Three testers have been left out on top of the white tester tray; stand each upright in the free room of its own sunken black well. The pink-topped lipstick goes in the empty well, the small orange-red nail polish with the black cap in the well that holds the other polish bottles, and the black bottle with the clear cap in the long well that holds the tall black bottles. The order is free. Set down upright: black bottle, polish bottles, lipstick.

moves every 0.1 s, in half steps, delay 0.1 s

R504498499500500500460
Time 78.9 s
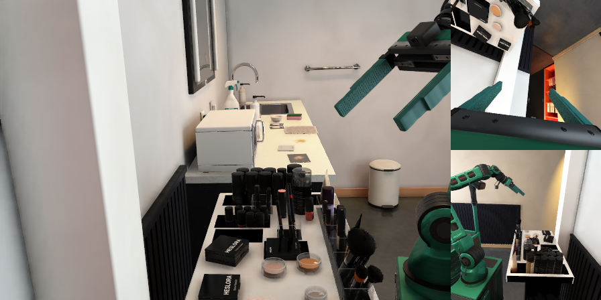C515 R554532409425560472535499406128e691522479

R503500503497504499460
R500504515491510497460
R499510530481520491460
R498516547473532488477
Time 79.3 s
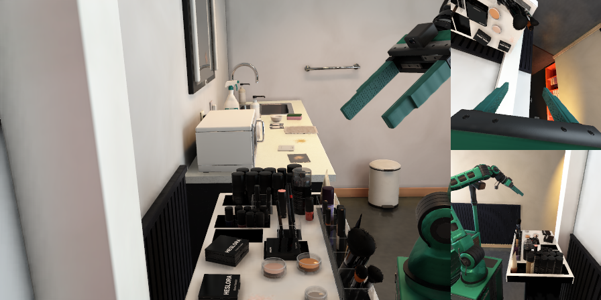C515 R554533411425560473530494405088e692522479

R498522559465542484500
R498524566460546481500
R495528571458550480500
R495528571460550479500
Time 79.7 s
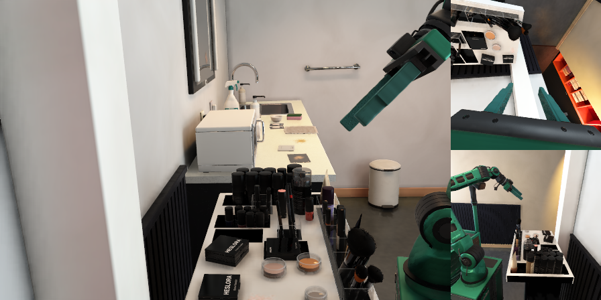C515 R552538424426563479497465406070e694522484

R497526570458550480500
R497526570458550480500
R497526570458550480500
R497528570458550480500
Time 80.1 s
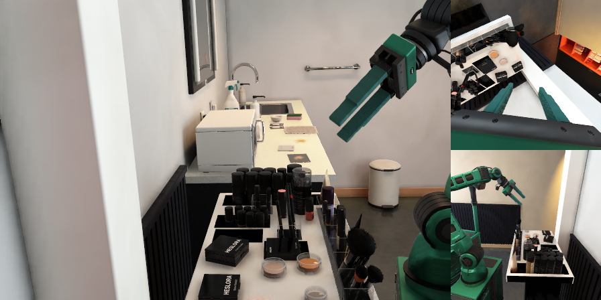C515 R551544440429569485458442430070e694521490

R499528570460552481500
R497526570461554483500
R497524570462556487500
R497524570465556490500
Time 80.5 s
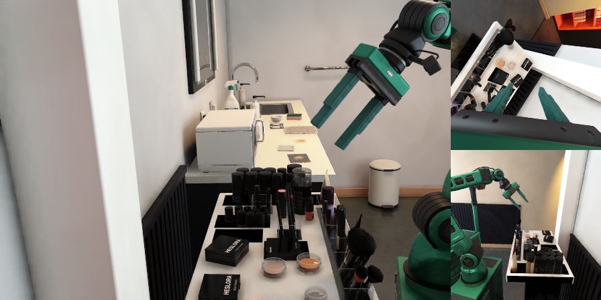C515 R549550455434575489430435471070e693519496

R497524570466558492500
R496524568466558492500
R496526568465560490500
R496526568467558489500
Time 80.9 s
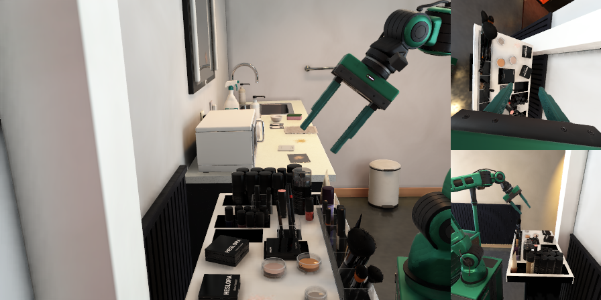C515 R548556470437578497424439522070e693520498

R498524568468558491500
R499524570466560492500
R498524568466558492500
R498526566466558492500
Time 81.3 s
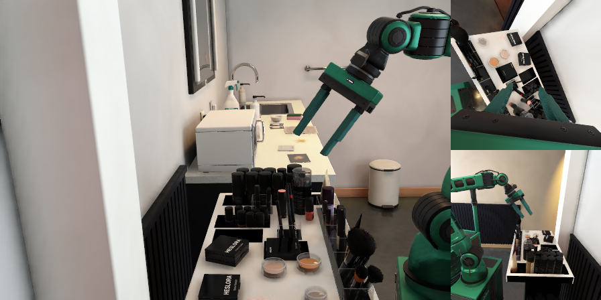C515 R547562485443582503440456566070e691518500

R498526568468560491500
R498524568471560494500
R497524570472562496500
R497524570474562498500
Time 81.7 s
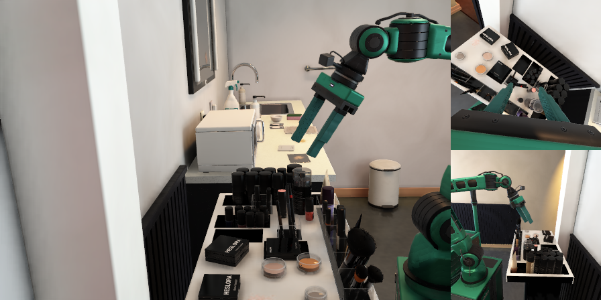C515 R546567500449586507475478594070e687517502

R496528573476562497500
R498526572479558498500
R496524568483548499500
R499518557490532501500
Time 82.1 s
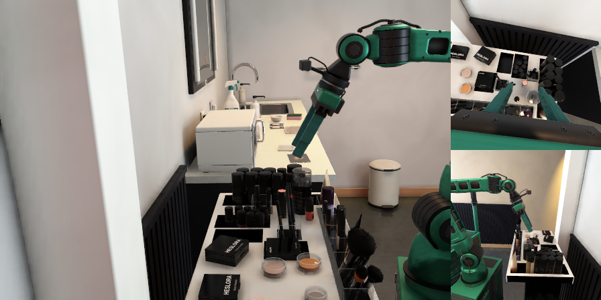C515 R544574516456589512518496598070e682515502

R499512538494516502500
R500506521498506501500
R501502510500502500500
hold
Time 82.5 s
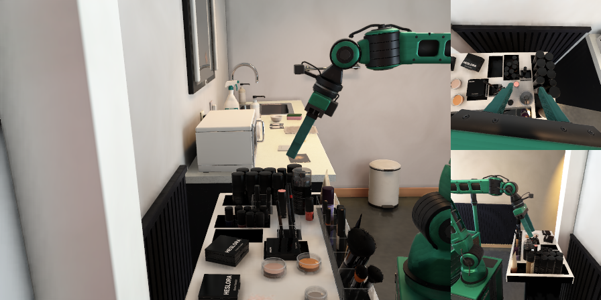C515 R543576523457589513529500596070e680514503

hold
hold
hold
hold
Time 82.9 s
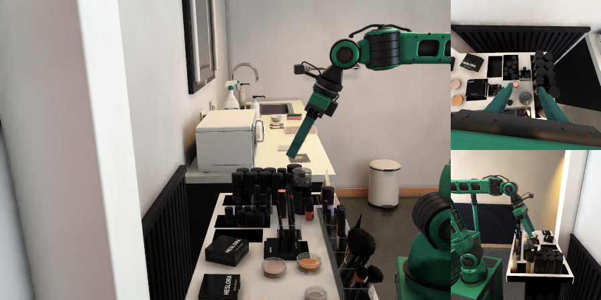C515 R543576524457589513529500596070e680514503

R503496497
Re468490512
R504496499
hold
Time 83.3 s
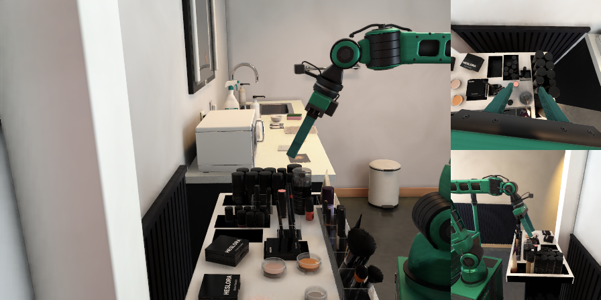C515 R544576524457589513529500596070e680514503

hold
R510508499500502500500
R518520498500506500500
R525538500500508500500
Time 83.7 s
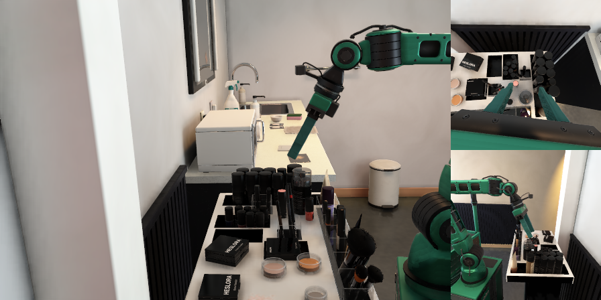C515 R545577524457589514530500595070e680514503

R527554500500506500500
R518566498500504500500
R510574499
R506562498
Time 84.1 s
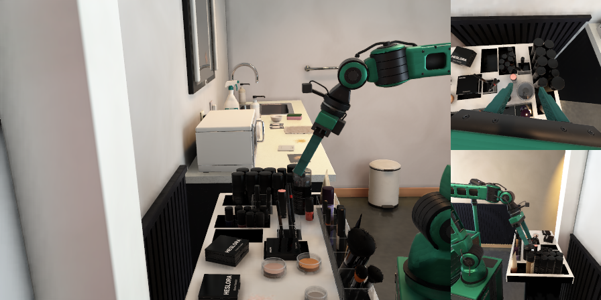C515 R549590524457589516534500594070e684515503

R504548499
R504532499
R504522499
R503510497
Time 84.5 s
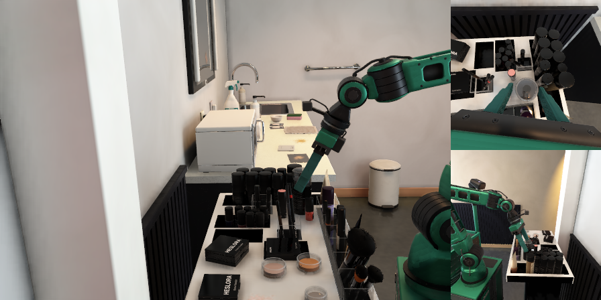C515 R549600524458589516535500594070e682515504

hold
R502498499
hold
hold
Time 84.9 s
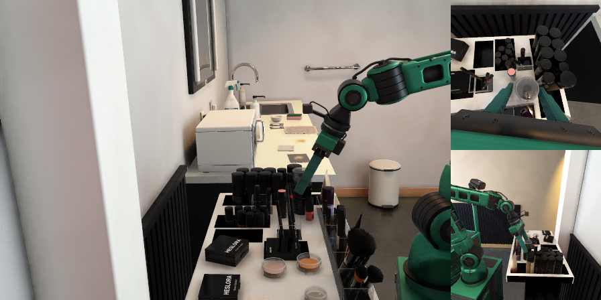C515 R549602524458589516534500594070e682515504

hold
R504498499500500500492
hold
hold
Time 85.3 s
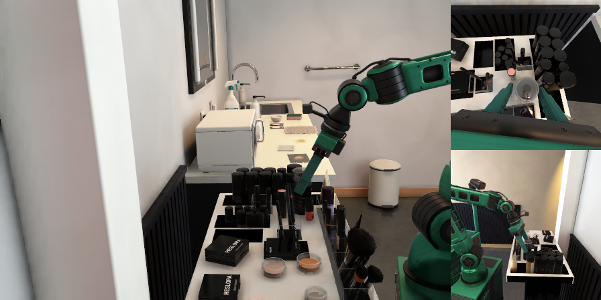C515 R549602524458589516534500594070e682515504

hold
R501496497500500500492
hold
R502498499500500500492
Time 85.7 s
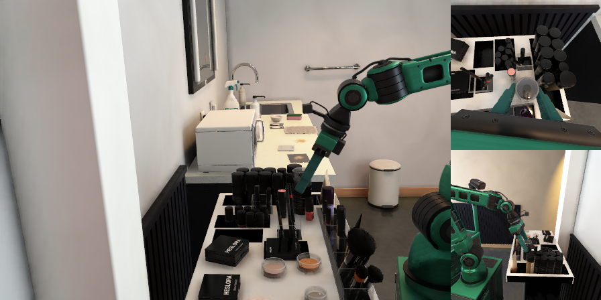C515 R549601524458589516535500594054e682515504

hold
R502498499500500500492
hold
R504492499
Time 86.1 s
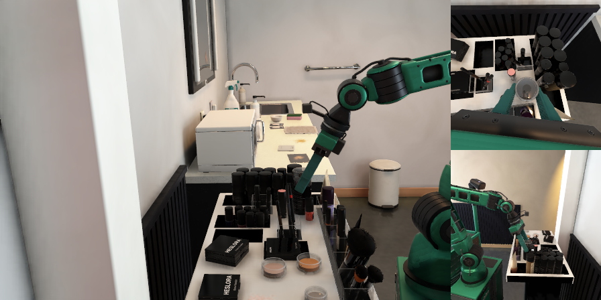C515 R549601524458589515534500594051e682514504

R504480499
R502460499
R499440498
R503420501
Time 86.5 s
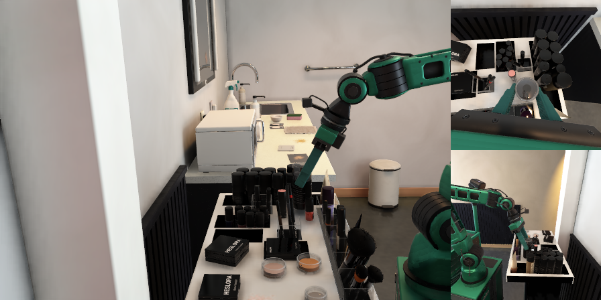C515 R549596524458589515535500594051e683515504

R507408508
R516412524
R525428547501498502500
R531456559501496502500
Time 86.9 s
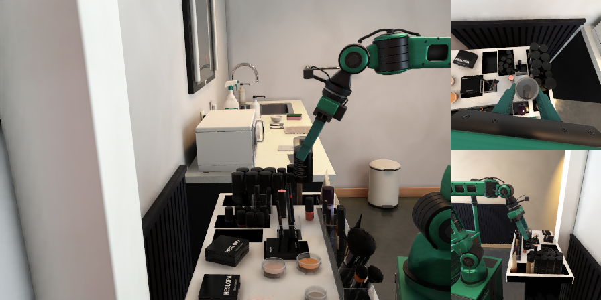C515 R551578528458589515534500594051e685516502

R534480563500496500500
R530498554500496500500
R525504540
R516502524
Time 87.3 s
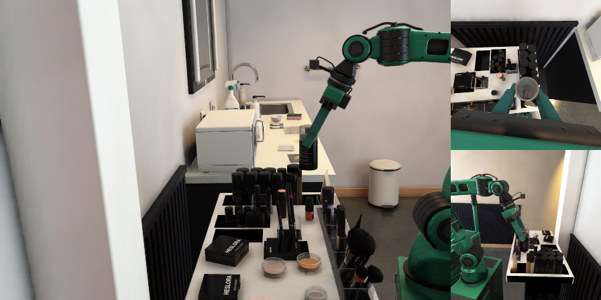C515 R557575540457589513531501595051e689517501

R507500508502500499500
hold
hold
hold
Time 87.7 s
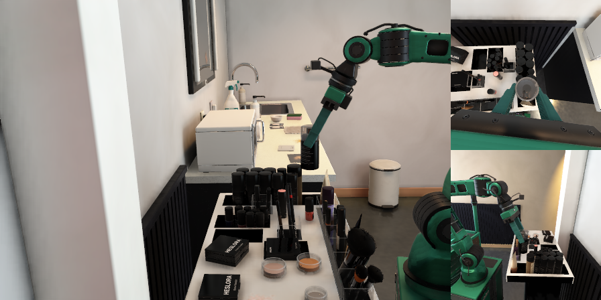C515 R558575542457589514531500595051e689518500

R504510499
R504528499
R502550499
R504568499e471486520
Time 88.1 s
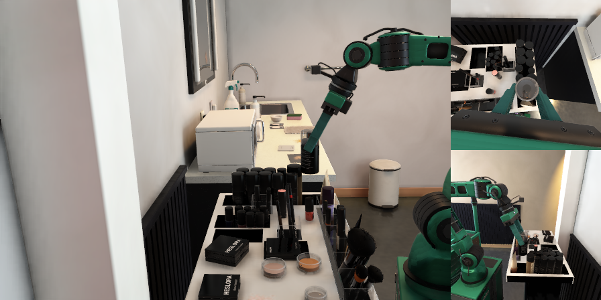C515 R558580542457589514531500595051e690518500

R503578497
R504580499
R504580499
R504570499
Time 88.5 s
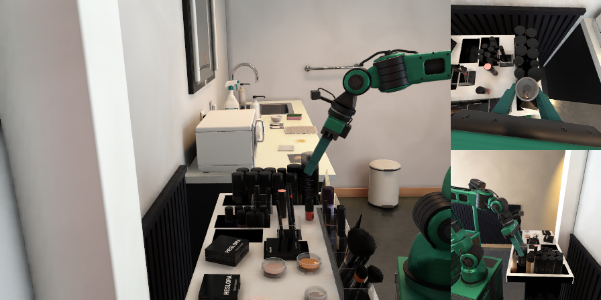C515 R558598543457589514531500595051e689517502

R503552497
R503538497
R504524499
R504518499
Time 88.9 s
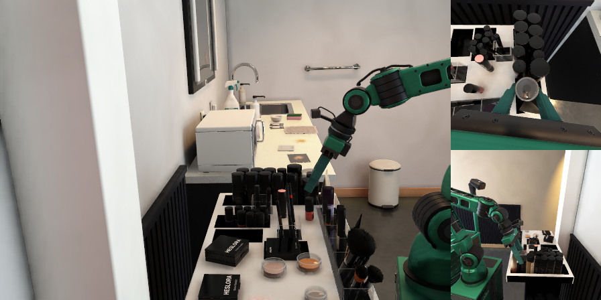C515 R558609542457589514531500595051e686516503

R504508499
hold
hold
R502500499500500500511
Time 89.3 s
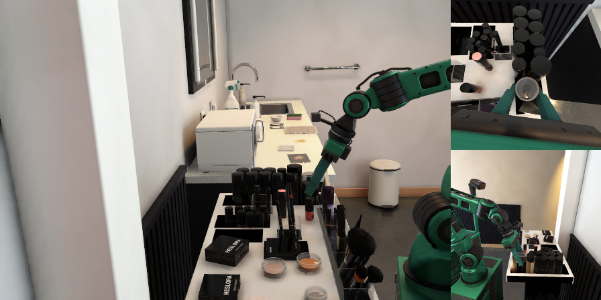C515 R558611542457589514531500595051e686516503

hold
hold
hold
R501494497
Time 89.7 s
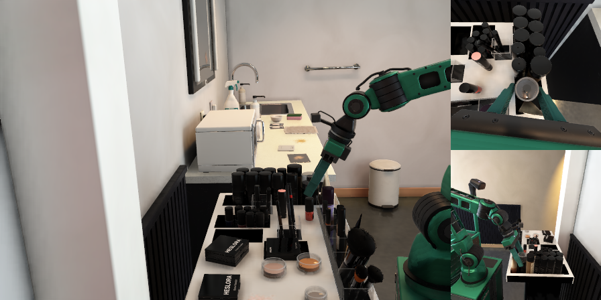C515 R558611542457589514531500595062e685516503

R501484497
R504470499
R504448499
R501428497
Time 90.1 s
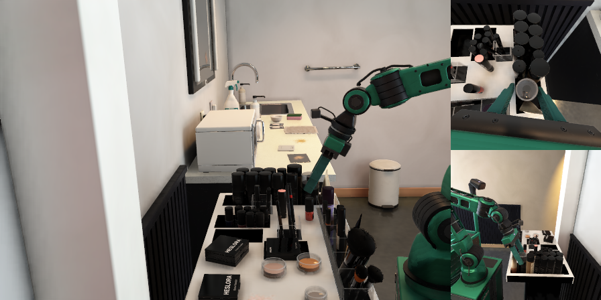C515 R558607542457589514531500595062e687516503

R499414492
R498412480500498500500
R493428458500492500500
R487458439501486502500
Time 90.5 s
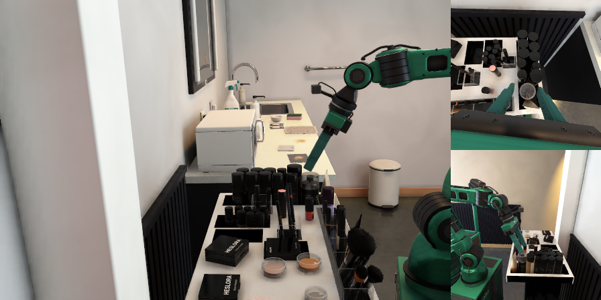C515 R557589539457589514530500595062e690518501

R484490421501480502500
R482514409499476503500
R482528409499476503500
R485530419499480503500e458482526
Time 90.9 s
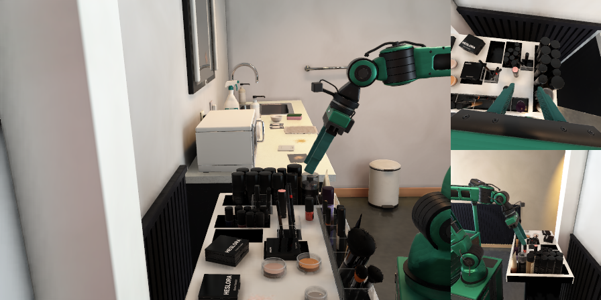C515 R554589522454589507515500599062e691518504

R487526433498484501500
R491518452498488501500
R497510470500492500500
R499504484
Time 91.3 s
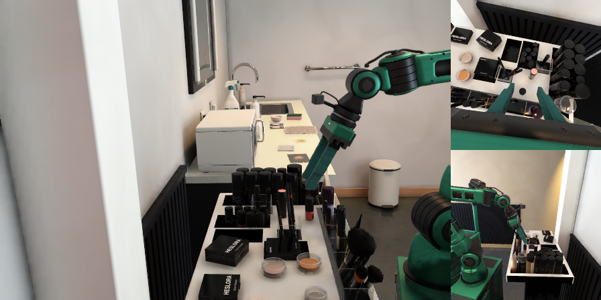C515 R551594509453588502505500600062e689518507

hold
hold
R504498499
hold
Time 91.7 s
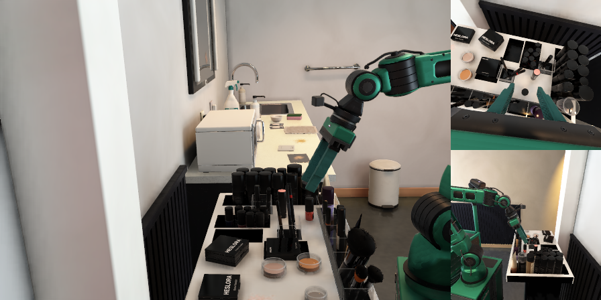C515 R551595508453588502504500600062e689517508

R502500499500498500478
R502508499
R502518499
R502532499
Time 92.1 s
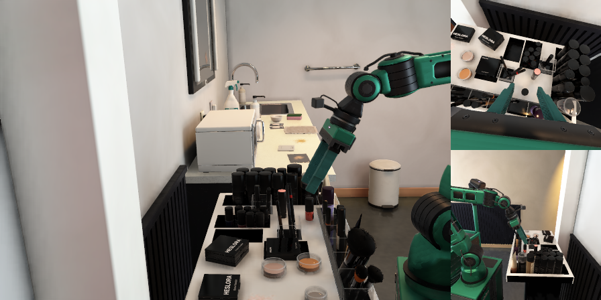C515 R551596508454589501503500600062e689517508

R502542499
R503540497
R503534497
R504526499
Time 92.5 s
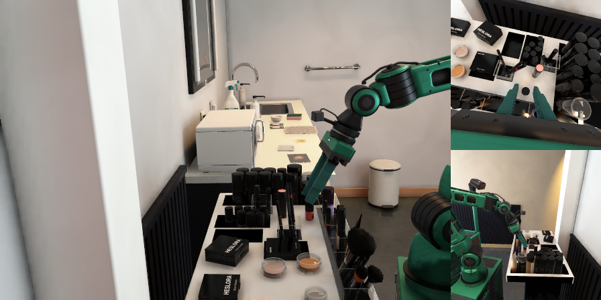C515 R551605508453589501503500600040e687516508

R502520499
hold
hold
R504498499
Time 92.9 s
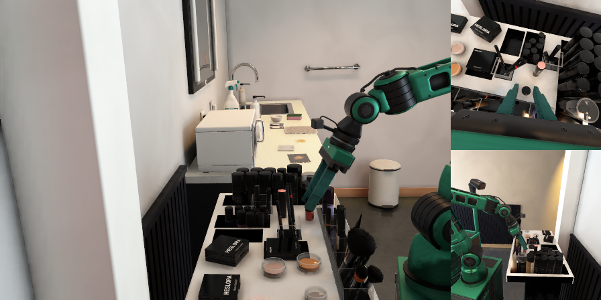C515 R550609508453588501503500600040e685516508

hold
hold
hold
R501496497501500502492
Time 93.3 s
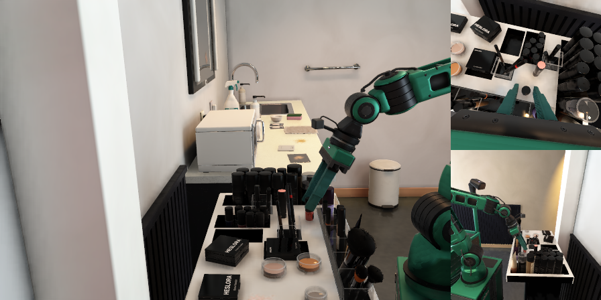C515 R551609508453588501503500600040e685516508

hold
R504498499
hold
R502498499500500500492
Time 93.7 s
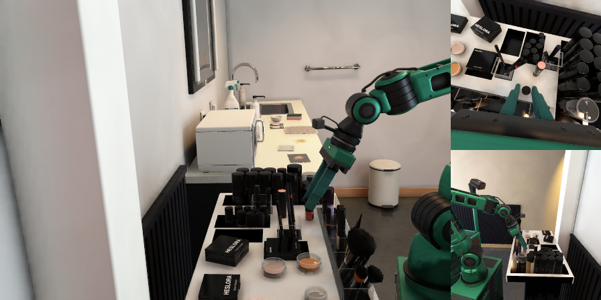C515 R551609508453588502503500600032e686516507

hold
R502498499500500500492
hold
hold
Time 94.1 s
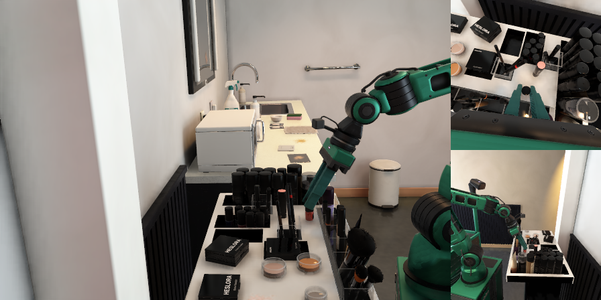C515 R550609509453588502503500600021e686516507

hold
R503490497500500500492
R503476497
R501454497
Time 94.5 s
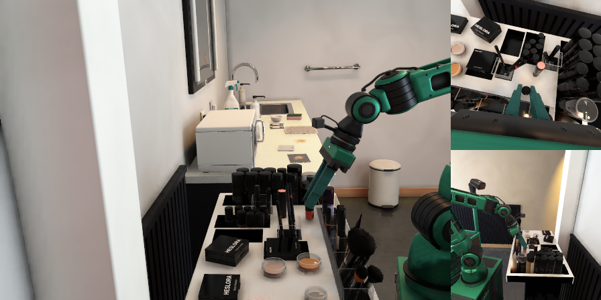C515 R551607508453588502503500600022e686516507

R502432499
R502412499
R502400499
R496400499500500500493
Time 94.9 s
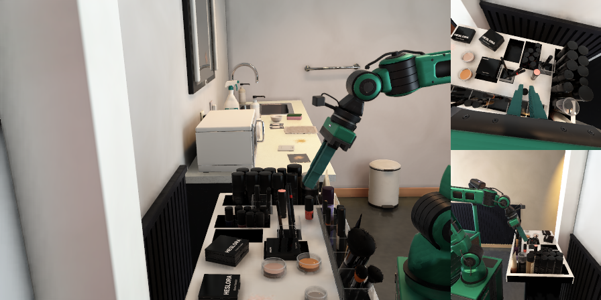C515 R551592508453588502503500600013e689517507

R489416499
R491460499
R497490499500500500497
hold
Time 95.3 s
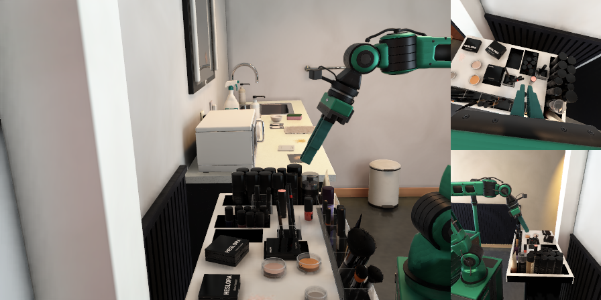C515 R549578508453588501503500600000e688517507

R502498499500500500540
R504504499
R506516498
R506526498
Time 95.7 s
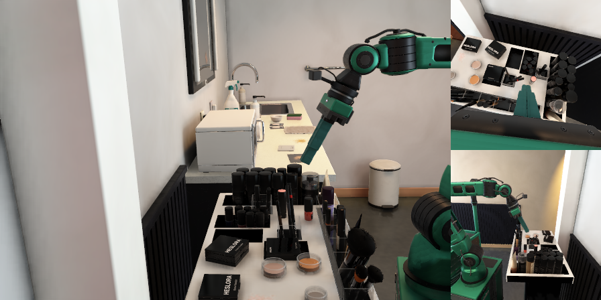C515 R549580508453588501503500600000e688517507

R504528499
R506532500
R506538500
R506554498
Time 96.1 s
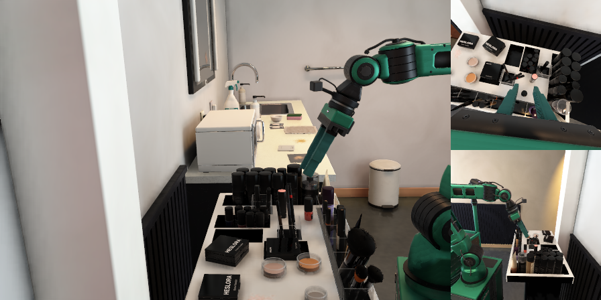C515 R550587508453588501503500600040e689517507

R506574498
R506574498
R504564499
R504548499
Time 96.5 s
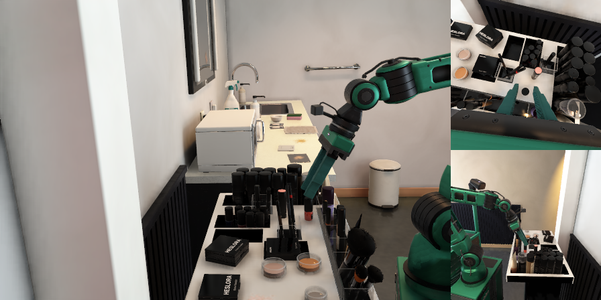C515 R550602508453588501503500600040e687517507

R504536499
R504520499
hold
hold
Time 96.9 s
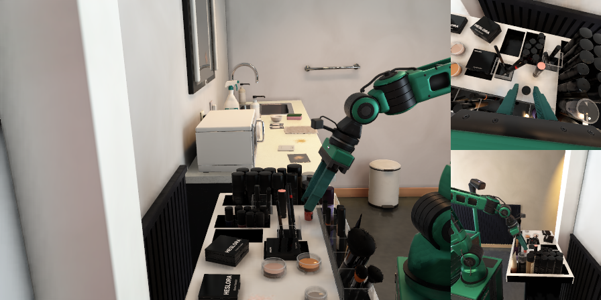C515 R550609508453588501503500600040e685516507

R502498499500500500492
hold
hold
hold
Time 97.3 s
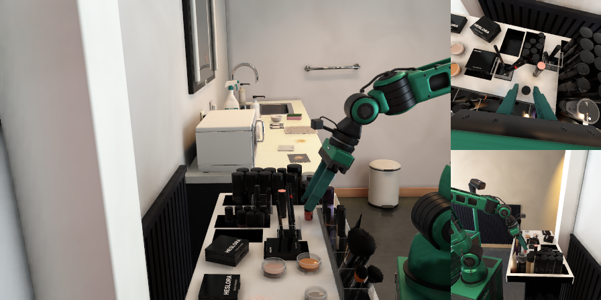C515 R550609509453588501503500600040e685516507

R503496497500500500492
hold
R502498499500500500492
R502498499
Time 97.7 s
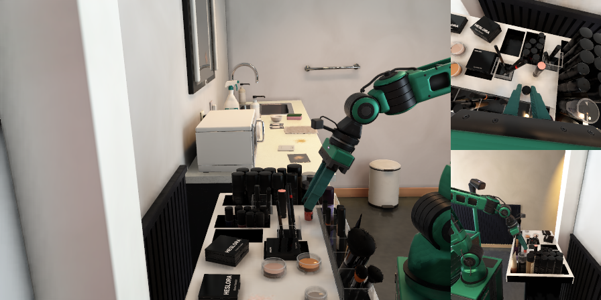C515 R550609508453588501503500600021e685516507

hold
R502490499
R502476499500500500492
R504452499
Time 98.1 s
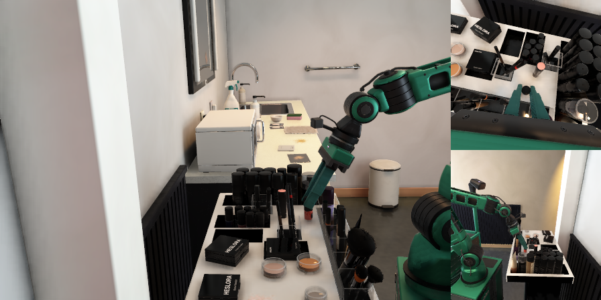C515 R550608509453588501503500600021e685516507

R501428497
R501412497
R502402499
R496396499
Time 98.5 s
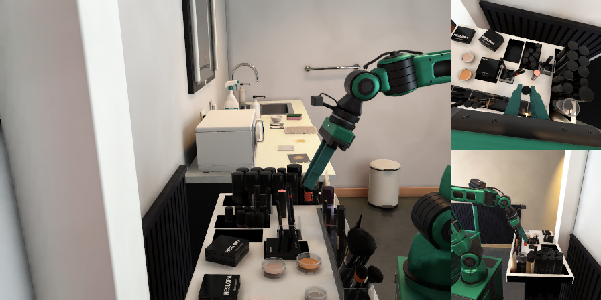C515 R550592508453588501503500600021e688517506

R483402499
R463428497500494500500
R444462497501486502500
R425500496501480502500
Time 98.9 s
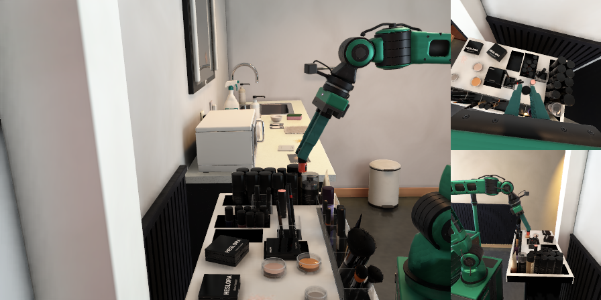C515 R544574508454589500500500600021e685516506

R417528497501478502500
R411548497498478501500
R413552496499478503500
R415554496499478503500
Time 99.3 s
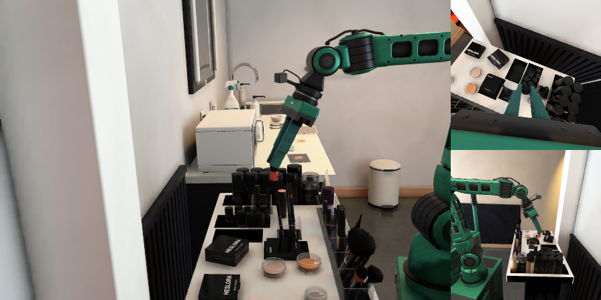C515 R526581508455589492484500599021e667510508

R415554496501478502500
R419550496501480502500
R428546498499482503500
R441536498499486503500
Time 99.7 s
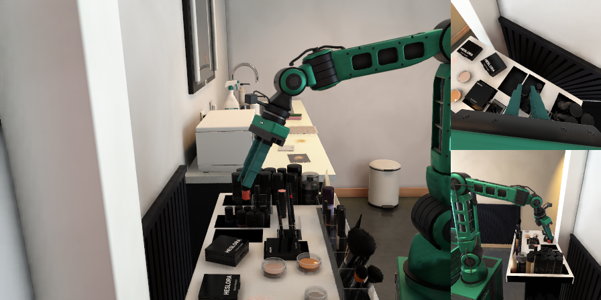C515 R507593507456588485469500595021e645507508

R461522498500490500500
R479510498
hold
hold
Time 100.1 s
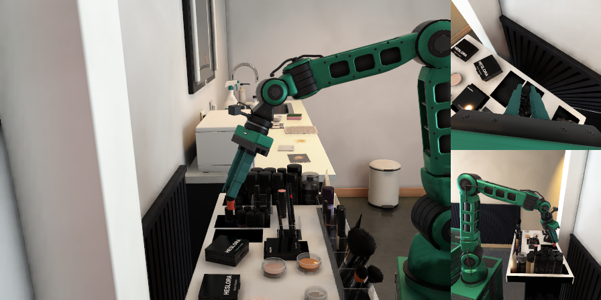C515 R499598507457589482463500593021e631508508

R504498499501500502500
hold
hold
hold
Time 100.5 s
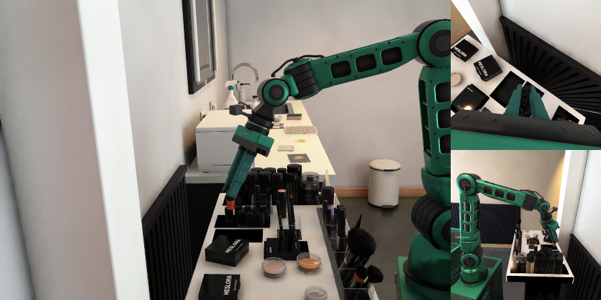C515 R499598507456588483463500593021e632508508

R504508499
R504522499
R501538497
R501550497
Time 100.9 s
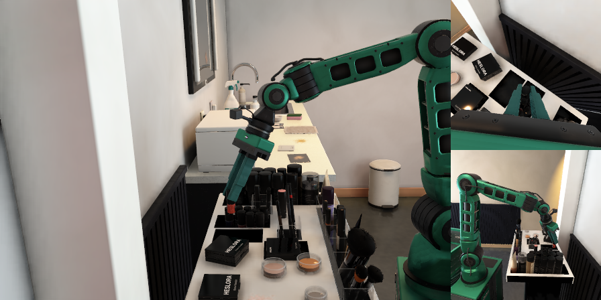C515 R500601507456588483463500593021e631508507

R502554499
R502548499
R504536499
R504526499
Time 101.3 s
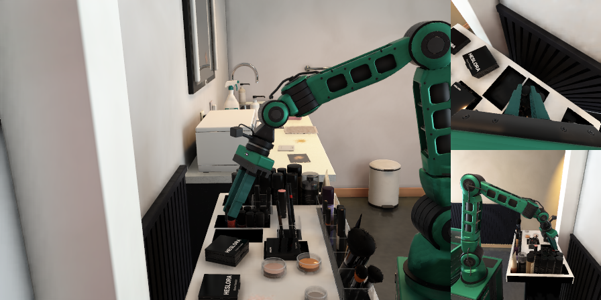C515 R499613507456588482463500593021e627508507

R502516499
R502514499
hold
R504500499
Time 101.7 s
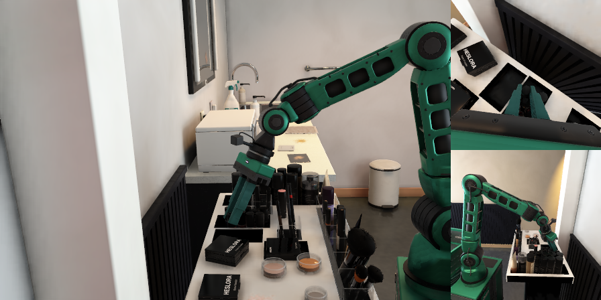C515 R499617507456588483463500593021e625509507

hold
hold
R502500499499500498511
hold
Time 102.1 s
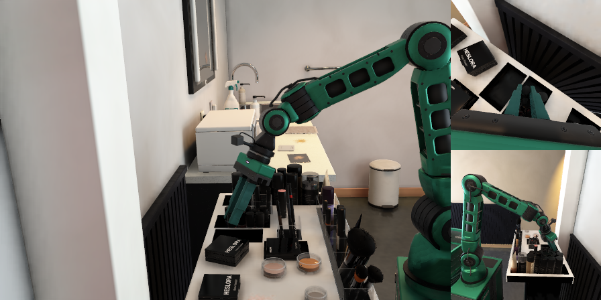C515 R500617507456588483463500593021e626509507

R502500499500500500500
hold
R501494497
R501482497
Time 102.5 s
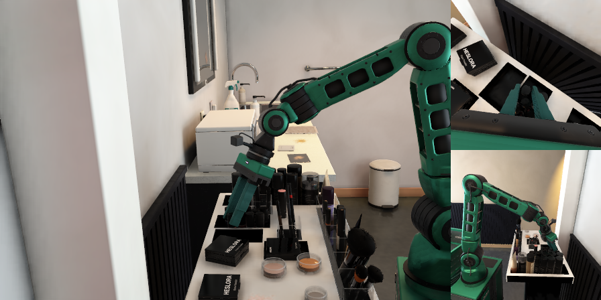C515 R500617507457588482463500593032e625509507

R506468498
R513448502
R525430505
R543424510500502500500
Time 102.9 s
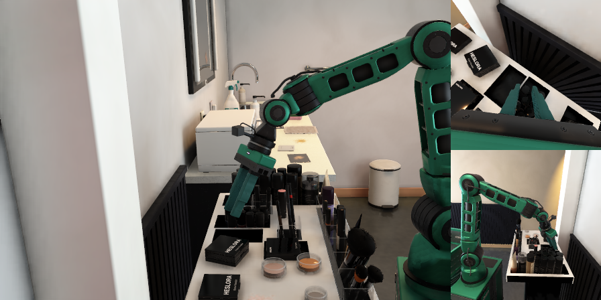C515 R501609507456588482463500593032e629508507

R563428514500506500500
R579440519500508500500
R589454522500508500500
R591464522500508500500
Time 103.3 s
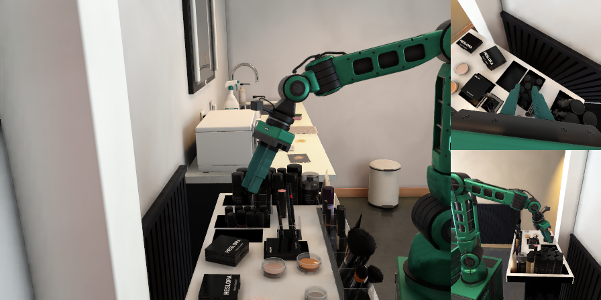C515 R515595511455588484467500594032e646508508

R584468520500506500500e554506506
R570474516500506500500
R552480511
R529490506499502498500
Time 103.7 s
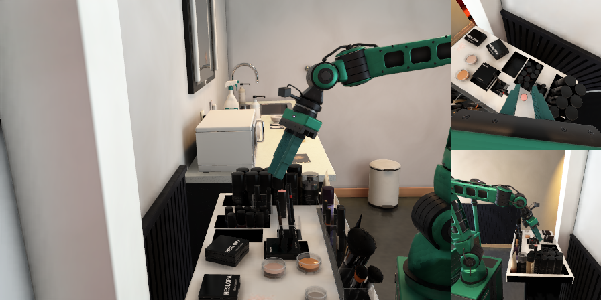C515 R531589515454588486472500596032e666510508

R516492503
R508496499
hold
hold
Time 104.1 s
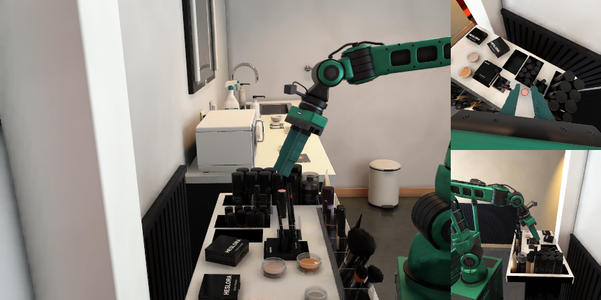C515 R534588516454588486472501596032e670511508

R502498499
R502500499500500500506
R502510499
R504526499
R504546499
R504560499
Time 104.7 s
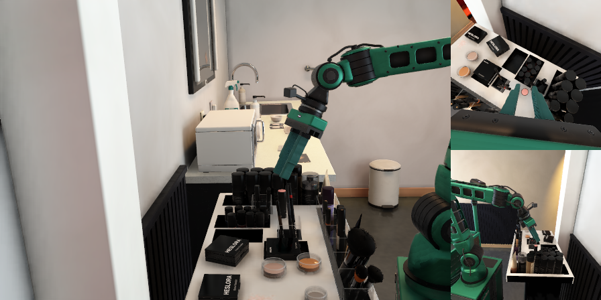C515 R534591516454588486472501596039e669511508

R502558499
R504546499
R504536499
R504524499
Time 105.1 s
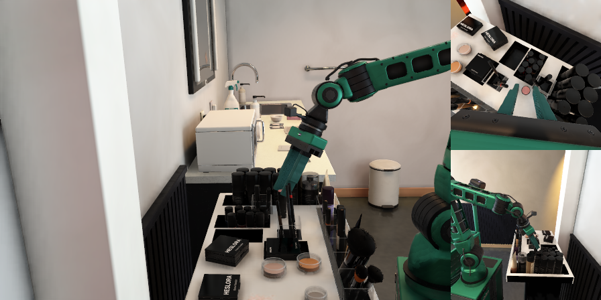C515 R534603516454588486472501596038e666510508

hold
R502500499
hold
hold
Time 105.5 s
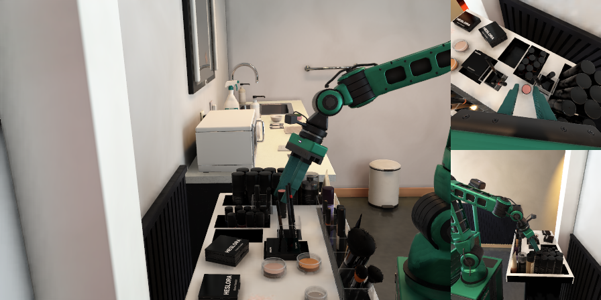C515 R534607516454588486472501596038e665510508

R504498499501500502492
hold
hold
R501498497
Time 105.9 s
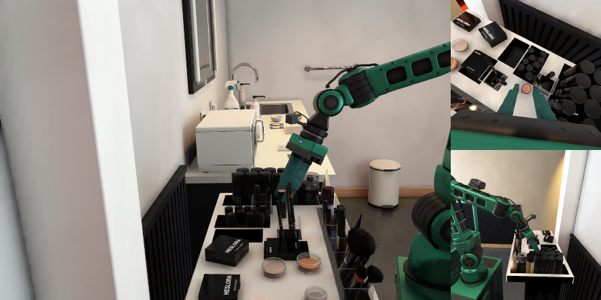C515 R535607516454588487472500596036e666510508

R501498497500500500492
hold
R502498499500500500492
hold
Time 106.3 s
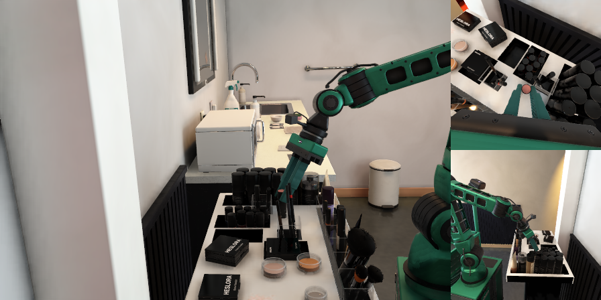C515 R534607516454588487472500596023e666510508

R504494499
R504484499
R501468497
R499444498
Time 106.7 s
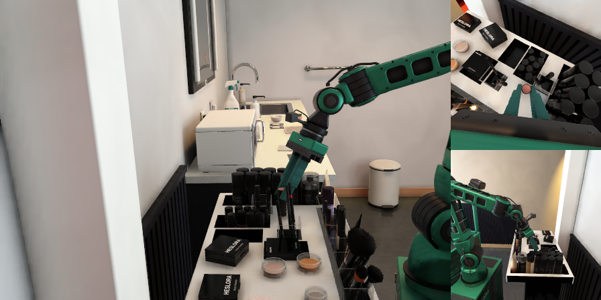C515 R535605516454588487472500596023e666510508

R498424494
R489420485
R474426470500502500500
R456458453500506500500
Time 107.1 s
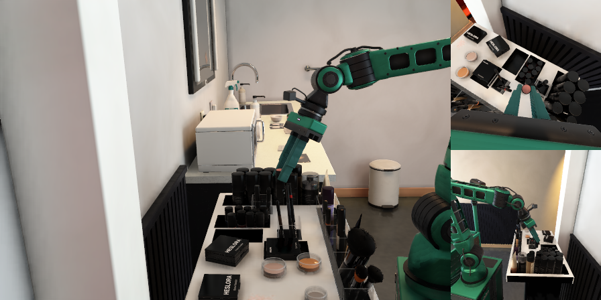C515 R532590514454588487473500596023e669511508

R443490438500508500500
R437520432500508500500
R437534432501508502500
R443538438501508502500
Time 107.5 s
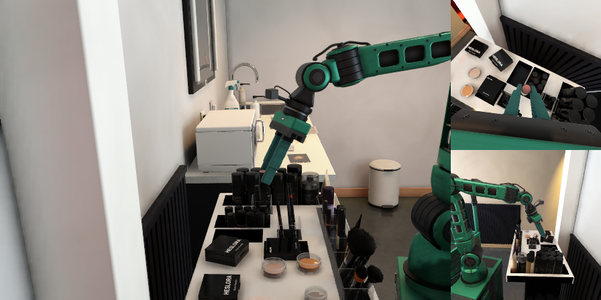C515 R520590501454588490478500598023e659509507

R449534445501506502500
R465524461499504503500
R476516472
R491504486
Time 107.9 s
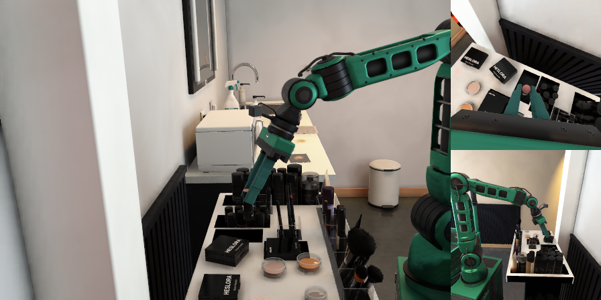C515 R510597491453588492482500598023e646508506

R498500494500500500500
hold
hold
R504500499
R504512499
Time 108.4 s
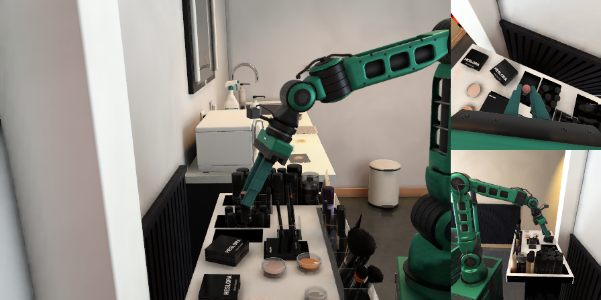C515 R509597490453588491482500598023e644507506

R502528499
R502550499
R504562499
R504554499
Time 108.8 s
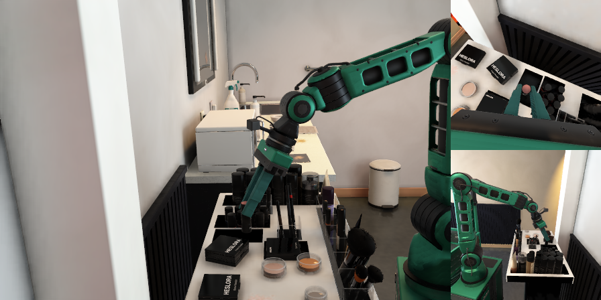C515 R509606490453588491482500598023e642507506

R502538499
R501526497
R504520499
R504510499
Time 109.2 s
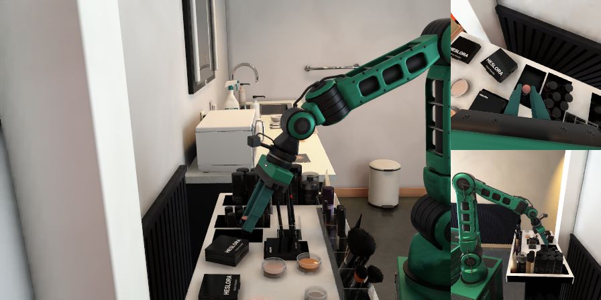C515 R509614490453588491482500598023e639508505

hold
hold
R501498497500500500531
hold
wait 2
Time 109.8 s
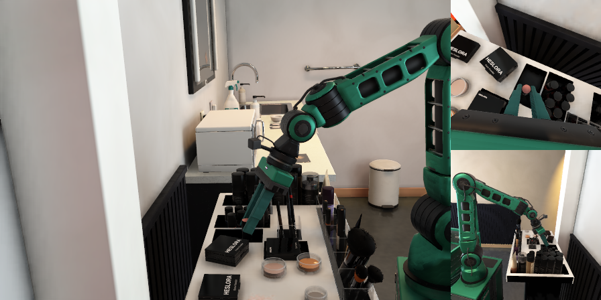C515 R509615490453588491482500598033e638508505

R502498499
hold
R502496499
R504484499
R506470498
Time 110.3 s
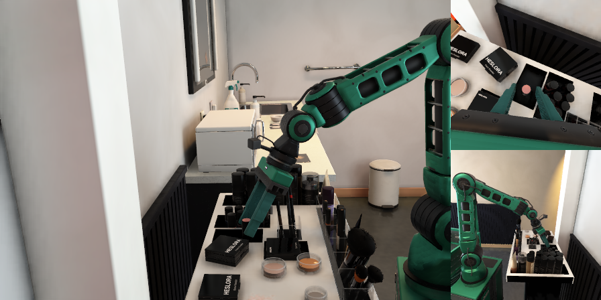C515 R509615490453588491482500598054e638508505

R515448500
R524430503
R533416504
R539408504
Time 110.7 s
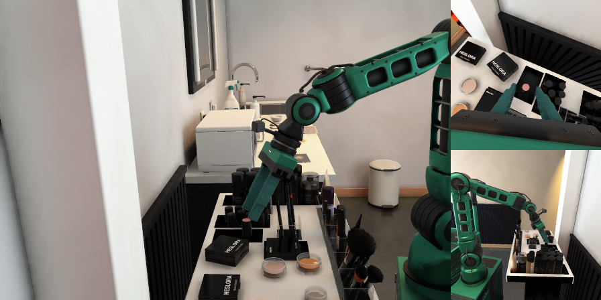C515 R512603491453588491482500598054e645507506

R542406506
R544406505
R539412504
R535424504
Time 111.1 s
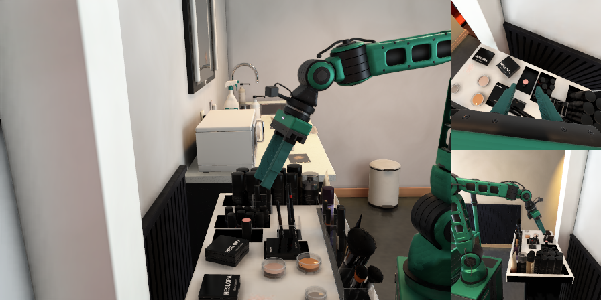C515 R521583492452588491482500598054e658509507

R524444503
R517464501e479496507
R509482501
hold
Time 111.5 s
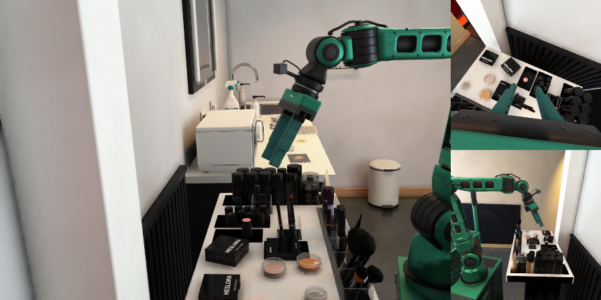C515 R525573493453588491482500598054e664510508

hold
R503498497
hold
hold
hold
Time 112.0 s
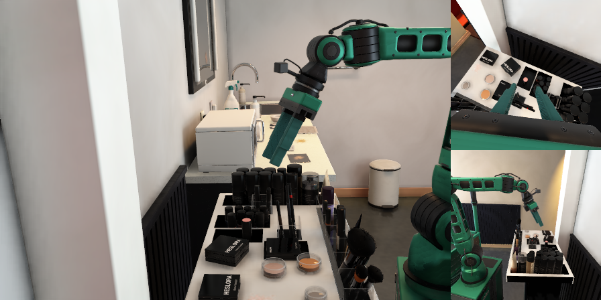C515 R525572493453588491482500598054e665510508

hold
hold
hold
hold
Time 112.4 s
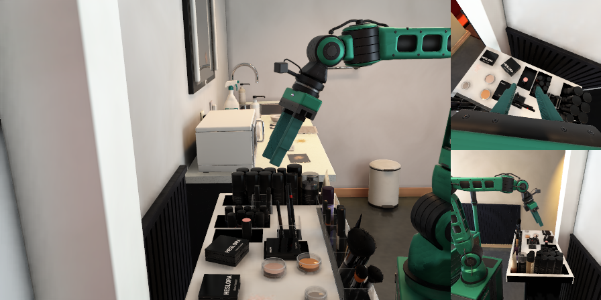C515 R525572493453588491482500598054e665510508

hold
hold
hold
hold
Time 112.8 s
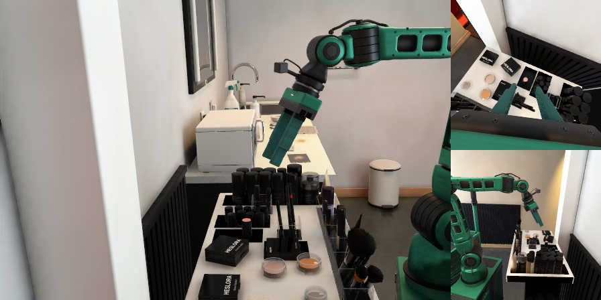C515 R525572493453588491482500598054e664510508

done
